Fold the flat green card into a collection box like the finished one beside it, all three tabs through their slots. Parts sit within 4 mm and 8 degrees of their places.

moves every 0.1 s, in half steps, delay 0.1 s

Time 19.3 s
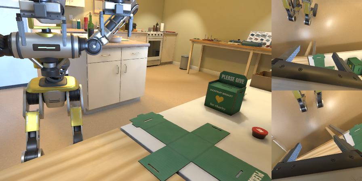C519 R423522413500600500594500533110e354480427 L478514465500600500595500533110e490480533

hold
B504500501
B514500505
B528500510
B541501514
B551501517
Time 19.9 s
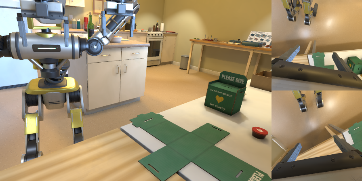C519 R429522404500600500594500535110e359480416 L482514457500600500594500535110e493480526

B558501519
B561501520
B560501520
B556501519
B549501517
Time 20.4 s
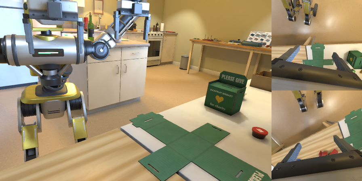C519 R449522377500600500591500542110e378480385 L498514434500600500591500542110e503480504

B539500513
B527500509
B513500505
hold
hold
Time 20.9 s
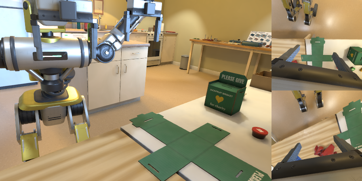C519 R457522367500600500589500545110e386480372 L504514426500600500589500545110e507480495

hold
hold
hold
R508500512506500494460 L514508496500490500500
R516500526512498490460 L530518492500480500500
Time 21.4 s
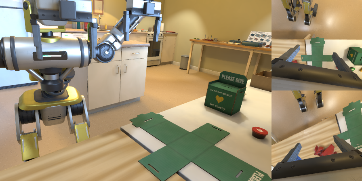C519 R457522368502600502589498545102e385480372 L505515426500600500588500547110e507480495

R524502538516498486460 L544526488500472500500
R528502546518498482471 L552530487500464500500
R530502548520498480500 L556534485500462500500
R530504548522498480500 L556534485500462500500
R530504548522496480500 L556536487500462500500
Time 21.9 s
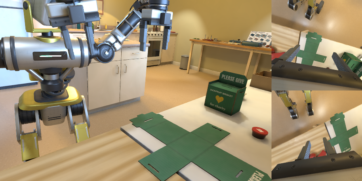C519 R464523380517597519586476544043e384483369 L519523422500600500569500573110e510481492

R530504548522496478500e492512486 L554536487500462498500
R532508548522498478500 L554538485500462498500
R530508548520498480500 L554538485500462500500
R530510548520498480500 L556540485500464500500e508500478
R530510548522498480500 L556540487500464498500e508500476
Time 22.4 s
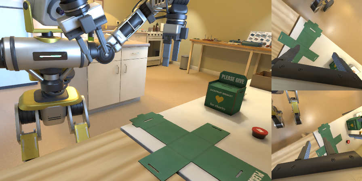C519 R473525394534586538578451539043e383487364 L534534418499600500539500592110e513482487

R528512546522496480500 L554542487500462498500e512502474
R528512546522496480500 L556544485498462500500
R528514548520498480500 L556546485498462500500
R528516546520498480500 L556548485500462500500
R530516546522498480500 L556552485500464500500
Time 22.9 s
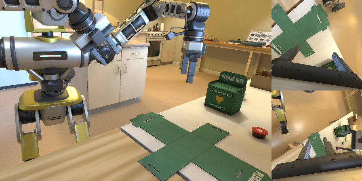C519 R480528407547569555566431529043e385496358 L549546414500600500503500600110e518484478

R530520548522498480500 L558554485500464498500
R528522548520496480500 L558556485500462498500
R528524548520496480500 L558560485500462500500
R528528548522498480500 L560564485498462500500
R528532548522498480500e528562490 L562568485498462498500
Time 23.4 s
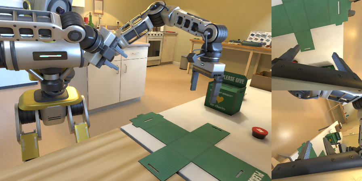C519 R488535420557546568551415515043e391510354 L565562410499600500468500595110e524491467

R526542546520496480500 L560574483500462498500
R526552542518498482500 L556576485500464500500
R520550534516498486500 L546568486500470500500
R514542524512498488500 L536556490498476498500
R508530514508500492500 L524540492500484498500
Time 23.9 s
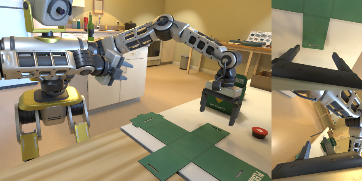C519 R494547430560526575537407502043e398531353 L579581406500600500441500580110e529504454

R504520510504500496500 L516526496500490500500
R502510506 L508512498
hold
R500502500500500500500 L500500500500500498500
hold
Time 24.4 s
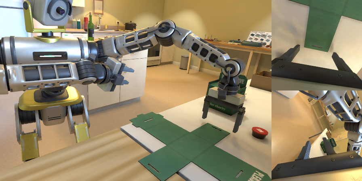C519 R495549432561523576536407500043e399535354 L581585406500600500437500578110e530507452

L500500500500500500500
hold
hold
L502504496
L502508494
L502510494
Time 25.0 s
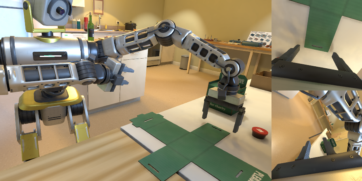C519 R495550432561523576536407500043e399535354 L582585405500600500437500577110e530508451

L502508496
L502510498
L500512500
L500510500
L500510500
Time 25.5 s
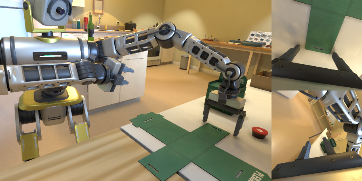C519 R495550432561523576536407500043e399535354 L582588405500600500437500578110e531510450

L500510500
L500508502
L500500500
hold
hold
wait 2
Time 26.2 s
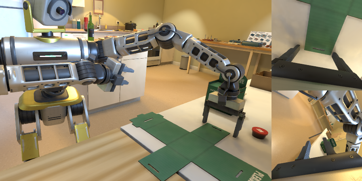C519 R495550432561523576536407500043e399536354 L582589405500600500437500578110e531510450

hold
L500500502500502500496
hold
L500500502500500500496
L500500500
L500500500500500500496
hold
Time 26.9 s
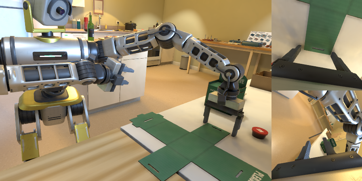C519 R495550432561523576536407500043e399535354 L582589405500600500437500578098e531510450

L500500500500500500496
hold
L500500500500500500496
hold
L500500500500500500496
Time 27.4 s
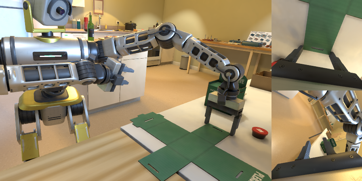C519 R495550432561523576536407500043e399535354 L582589405500600500437500578090e531510450

hold
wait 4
L496496502500500504500
L488490508498498510500
L472484518498496520500
L458480528498496526500
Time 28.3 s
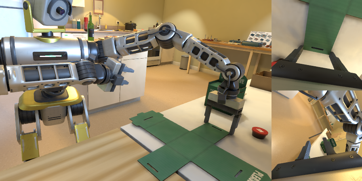C519 R495550432561523576536407500043e399535354 L580587406495600499437497577089e531509452

L456482530498496528500
L462484524498496530500
L476488514496500530500
L490492508496502528500
R504502496 L498494502498502524500
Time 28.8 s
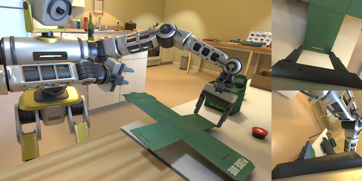C519 R495550432561523576536407500043e399535354 L571583412469595496438483576089e533513456

R508504488 L500496498498502516500
R520510472 L500498498498502508500
R530514458
R532516456
R528512462
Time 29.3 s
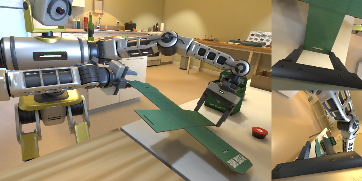C519 R500552425561523576536407500043e400542355 L571582412459591495441478578089e533517452

R520508474
R512504486
R506502494
hold
hold
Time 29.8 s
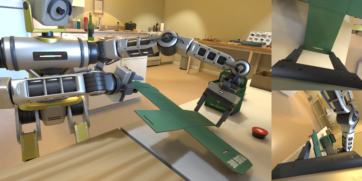C519 R504554420561523576536407500043e402544356 L571582412459591495441478578089e533517452

hold
R500500500500500500495
hold
R500500498500500500495
R500500500500500500495
R500500500500500500495
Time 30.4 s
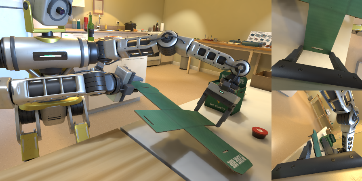C519 R504554420561523576536407500033e402544356 L571582412459591495441478578089e533517452

R500500500500500500495
R500500500500500500495
R500500500500500500495
R500500500500500500495
R500500500500500500495
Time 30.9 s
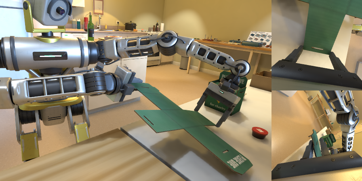C519 R504554420561523576536407500021e402544356 L571582412459591495441478578089e533517452

R500500500500500500495
R500500500500500500495
R500500500500500500495
R500500500500500500496
hold
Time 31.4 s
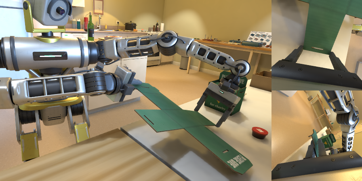C519 R504554420561523576536407500007e402544356 L571582412459591495441478578089e533517452

R500500500500500500497
hold
hold
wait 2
R502492498508502506500 L498500502
R504484496516506510500 L496500502500500498500
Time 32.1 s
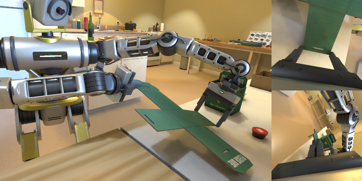C519 R504553420561523576537407498003e402544356 L571582412459591495441478577089e533517452

R504480496524508514500 L492500504500500494500
R500482496528508518500 L490502508502500492500
R494488494532508518500 L486502510502498488500
R490492492534508516500 L480504512500498486500
R482498494534508514500e474528492 L476506514500500484500
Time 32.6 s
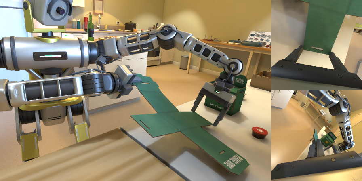C519 R503549418563512577550418471003e399547355 L567583414468595496437482576089e533509461

R480504492536508514500e472536494 L476506514502500482500
R478510490536506514500e472544498 L474506516502500480500
R478512490536504512500e470546500 L472508516500500482500
R478516490534504514500e470548504 L472510516500500482500
R478520490534502514500e470550506 L474512516500500482500
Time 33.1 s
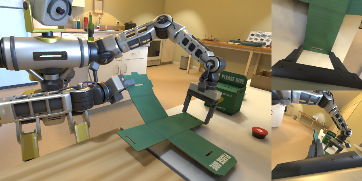C519 R497552416566495575558439445003e391558355 L560585418486599498434492574089e529500472

R482518488534502516500 L474512516500500484500
R486516488534502518500 L476514516502500486500
R492508488534502520500 L480510514502500488500
R496502486532502522500 L482506510500500492500
R502496484530500524500 L486504508500500496500
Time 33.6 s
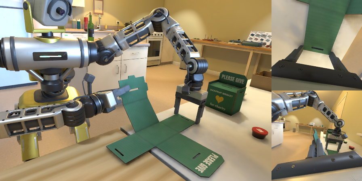C519 R494555412569484570564470430003e385567356 L554588422499600500433499574089e525494475

R510492482530500524500 L492502506
R518488478528500526500 L496502504
R522488476528500526500 L496500502500502498500
R522492476528502526500
R522494476528502526500 L498500500500502500500
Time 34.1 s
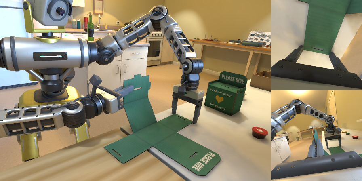C519 R498552407573482566567505426003e387563355 L553589423500600500433500574089e524493476

R524496474528500526500
R524498476528500526500
R522500476528500526500
R522502476528500526500
R522504478528500526500
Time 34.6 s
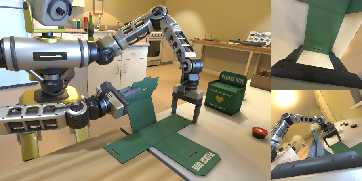C519 R503551400577483562563537431003e390560354 L553589423500600500433500574089e524493476

R520506478528500526500e512474496
R520506478528500526500
R520508478526500526500
R520510480526500526500
R518512480528500526500
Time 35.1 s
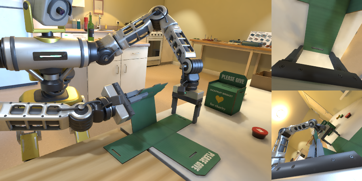C519 R509552394581487557548570447003e394553354 L553589423500600500433500574089e524493476

R518514482528500526500
R516514482528500526500
R516516484526500526500
R516516484526500524500
R514518486528500526500
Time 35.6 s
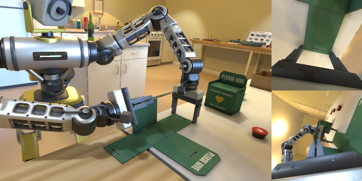C519 R514556389584492554529590469003e397548354 L553589423500600500433501574089e524493476

R512518488528500526500
R510520490526500524500
R510520490526500524500
R508518492522500522500
R506514494518500516500
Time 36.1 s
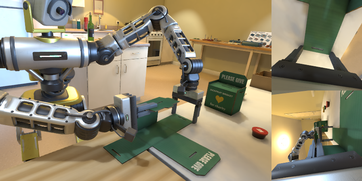C519 R517561386585498553507600493003e400545355 L553589423500600500433501574089e524493476

R504510496512500512500
R502508498508500508500
hold
L500500500
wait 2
R500500502 L500488500500500502500
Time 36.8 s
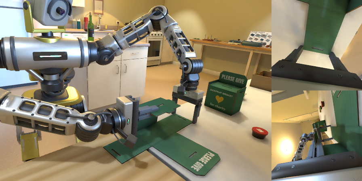C519 R517562385585500553500600500003e401544356 L553589423500600500433501574089e524493476

R498500504 L498476498498500504500
L494458494496500504500
L490446490496500506500
L482436484494500506500
L474434476494500506500e482476510
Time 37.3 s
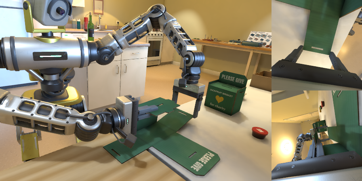C519 R517562385585500553501600499003e400544355 L551579422497600498433500574090e522490480

L464438468494500508500e482476500
L460448464494500508500
L456458462494500508500
L454468460494500508500
L456478462494500506500e500500494
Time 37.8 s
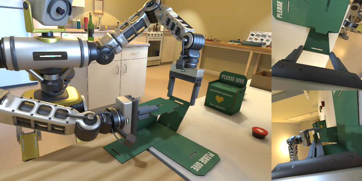C519 R517562385585500553501600499003e400544355 L541564413491599493433500574090e518485478

L462488466494502506500e508508498
L470494472e508508496
L476498478496500504500
L482502484
L486502488498500502500
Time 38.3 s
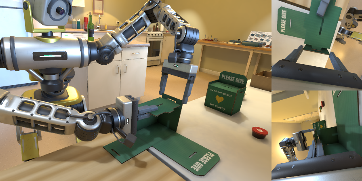C519 R517562386585500553501600499003e400544355 L533561405487599489433500574089e519485477

L490502490
L494504494
L496504496500500502506
hold
hold
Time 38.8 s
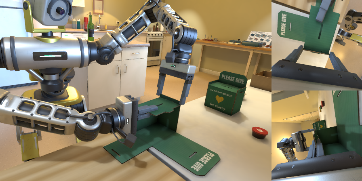C519 R517562386585500553501600499003e400544355 L531561403487599489433500574089e519485476

hold
hold
hold
L500500500500500500500
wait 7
L500500500500500500521
L500498500
L504484500
R500500500 L510468500498500502500
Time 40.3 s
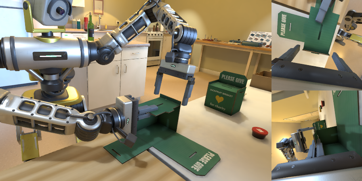C519 R517562386585500553501600499003e400544355 L531559403487599489433500574110e518485476

R498498502498500498500 L524464496492494510500
R496496504494500496500 L536468490488486518500
R494494506492500494500 L540480482488482524500
R492492506490500492500 L536490476488480526500
R490490510488500488500 L530498474490476524500
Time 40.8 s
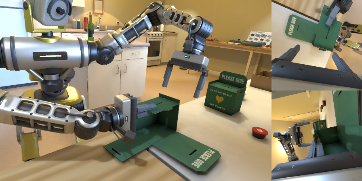C519 R516561387585499553505600494003e399544355 L539552400473593477424494565110e523490477

R486488514486500486500 L526502474492474524500
R486488516484500486500 L522504474494474526500
R486490516484500486500 L518504476494476526500
R486492516486498486500 L514506478496476526500
R486494516486498486500 L512510480498476528500
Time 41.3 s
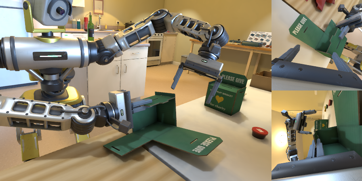C519 R512558391584496554518596480003e395548353 L545553393459583463414478547110e527497472

R486496514486500486500 L510514480498478528500
R486498516486500486500 L508520482496480526500
R484498520482500484500 L502534484498482520500
R482498522480500482500 L494548484498488514500
R484498518484500484500 L476544478500494508500
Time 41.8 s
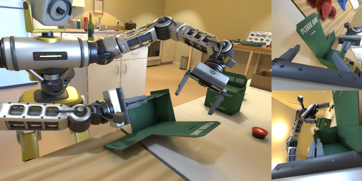C519 R508557395584492554530589467003e392552353 L547559389449573454414461533110e531503470

R488500512488500490500 L460532472
L450508469
R502500498502500502500 L450486473500498502500
R510500490510498508500 L462464490500494506500
R516500482518500514500 L474454506502492508500
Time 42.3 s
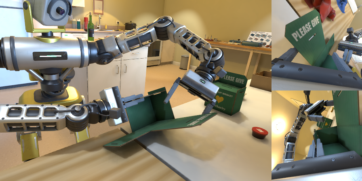C519 R507557396584491554533587463003e390555353 L535561382448571452415457529110e530502469

R522502478524498520500 L478462512500496508500
R526506474526498526500 L480478516498500506500
R526510474528498528500 L482490524492504502500
R526512474528498526500 L480496534488510498500
R524516476524500524500 L476508540482518494500e501522554
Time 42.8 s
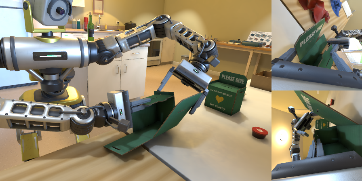C519 R513559390584495554514598486003e396548354 L529555388445567450416456532110e529502479

R520516478520502522500 L476518542478522488500
R514514482516502516500 L480520536476524486500
R510510488510502510500 L488520528478524484500
R506506492506502506500 L494520520480524482500
L498520516480524482500
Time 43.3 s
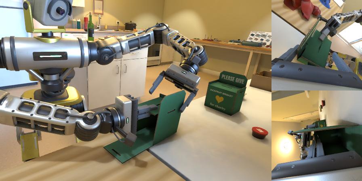C519 R517562386585500553501600499003e400545355 L525560396443564448421477557110e530512491

L500522512480524482500
L502522510480522482500
L502518506484518486500
L502516504488514490500
L502510502494508494500
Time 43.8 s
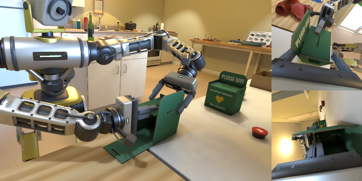C519 R517562386585500553501600499003e400545355 L525566399443564448432499573110e531519494

hold
hold
L500500500500500500497
hold
L500500500500500500497
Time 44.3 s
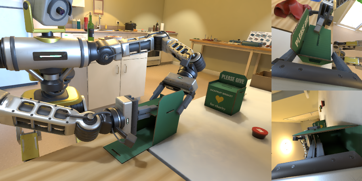C519 R517562386585500553501600499003e400545355 L525566399443564448433500574107e531519494

hold
L500500500500500500497
hold
L500500500500500500497
hold
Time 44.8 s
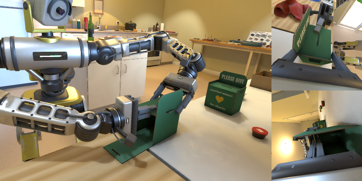C519 R517562386585500553501600499003e400545355 L525566399443564448433500574098e531519494

L500500500500500500497
hold
L498502500500500500497
hold
L498500500500500500497
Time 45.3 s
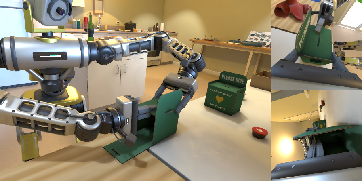C519 R517562386584500554501600499003e400545355 L526566399443564448433500574093e531519494

hold
hold
hold
R502502498500502502510
hold
L500500500
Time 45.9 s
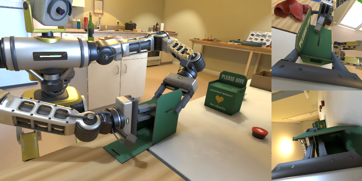C519 R517562385585500553500600499013e400544355 L525566399443564448433500574092e531519494

hold
R494500496e496492496 L502500502
R486500484 L506500504
R470500468 L510500510
R452500452 L518500516
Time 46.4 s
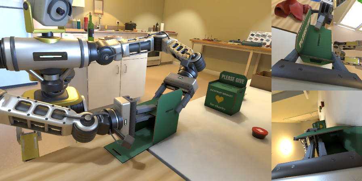C519 R513562382585500553500600499013e397543353 L527566400443564448433500574092e531521495

R445500449496496508500 L522500518
R444502457488494518500 L522500520
R450504467480492524500 L524500522e498508510
R458510474478490526500 L522498520e498504508
R466516478478490528500 L522496520500500502500e498502506
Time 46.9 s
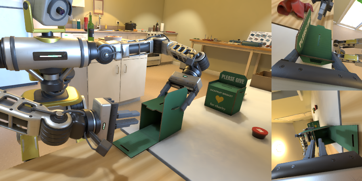C519 R500563371580520556485598486013e388528349 L533566405443564448433500574092e531524497

R472522484478492528500 L520494518498500504500
R478524488478494528500 L518490516496500504500
R482526492478494530500 L514486512496500502500
R486530496478492530500 L512484510496500504500
R488534496480494528500 L508484508496500506500
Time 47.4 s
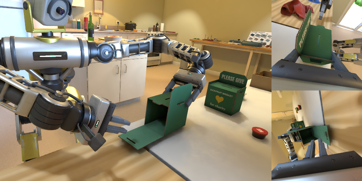C519 R494570368566552554461585465013e393513354 L537563409441561446433500574092e530523499

R492542498480496528500 L506482506494500506497
R494548500478496530500e540486526 L506482504494502506500
R498548500480496526500e538502520 L506484504496500506500
R502546502486498520500e532512514 L504490502498500504500
R502532504492498512500e522510510 L500492502498500502500
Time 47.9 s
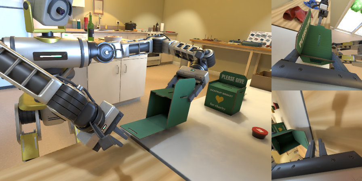C519 R492582368549575544444566450013e402511360 L539559410438555444433500574092e530524499

R502514502e510506504 L500498500498500502500
Re502502500 L500498500
hold
hold
R514498512e508506504
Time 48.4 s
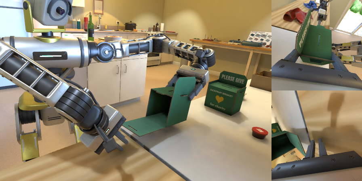C519 R493584368548576544444565449013e403511360 L539558411438554444433500574092e530523499

R528494524e514512506
R526474524e510504504 L498504500502500498500
R520454518e504488506 L496512498504500496500
R522448518e508480514 L494522494506500494500
R530454526 L492528492508500492500
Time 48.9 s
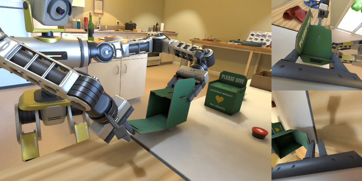C519 R499576373548576543443564449013e406510363 L538561410440558445433500574092e530523499

R538466536 L492528492508500492500
R544474540e532504524 L492522494506500492500
R546482542e534516522 L494516496
R544490540e534522522 L498508498502500498500
R540496536e532520524
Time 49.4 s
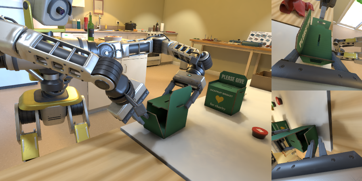C519 R510569384547576544443564449013e414512369 L537566409443564448433500574092e530524498

R532498528e528512524
R524500522e520512518
R518500516e516512512
R514500510e510512508
R510500506e506510504
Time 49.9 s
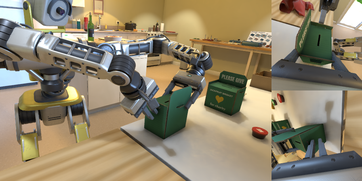C519 R516569389547576544443564449013e419515374 L537566409443564448433500574092e530524498

Re504506502 L498500500
hold
R502500504
hold
R502500502500500500500 L496500498500502500518
R498500500
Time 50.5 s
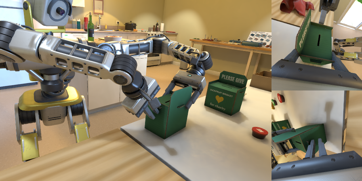C519 R517569389547577543443564448012e420516374 L537566409443564448432500574092e530524498

R494500496
R482500484
R474496476 L502496504
R464476466 L518478518
R456454462 L536456532
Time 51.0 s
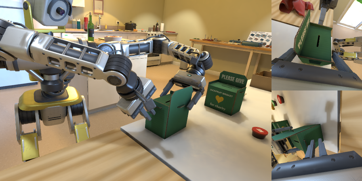C519 R511567385548577543443564449013e414513369 L538564410443564449433500574110e530523499

R460440466 L546442540
R470436474 L544434540e494474502
R480432482 L540424534e496468494
R484432486 L532422528
R490444492 L520434520
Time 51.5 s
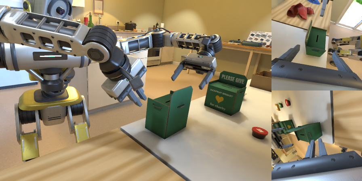C519 R504551378548576543443564449013e407505366 L548547419443564448433500574110e529517499

R496462496 L512452512
R500480498 L506476504
R500494500
hold
L500500500
R500500500500500500540
R500500500500500500540
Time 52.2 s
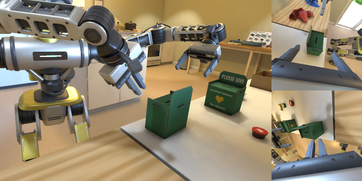C519 R503544377547577543443564449013e406501367 L551539421443564449433500574110e528512497

R500500500500500500540
R500500500500500500540
R500500500500500500540
R500500500500500500528
hold
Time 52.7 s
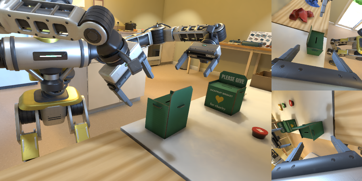C519 R503544377547577543443564449107e406501367 L551539421443564449433500574110e528512497

hold
hold
hold
hold
hold
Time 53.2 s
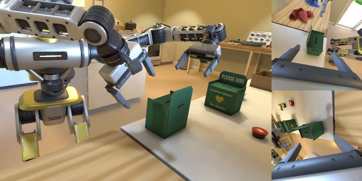C519 R503544377547577543443564449110e406501367 L551539421443564449433500574110e528512497

hold
hold
hold
hold
hold
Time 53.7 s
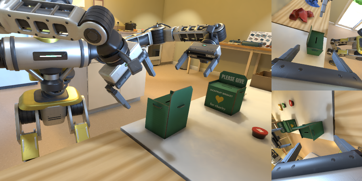C519 R503544377547577543443564449110e406501367 L551539421443564449433500574110e528512497

done
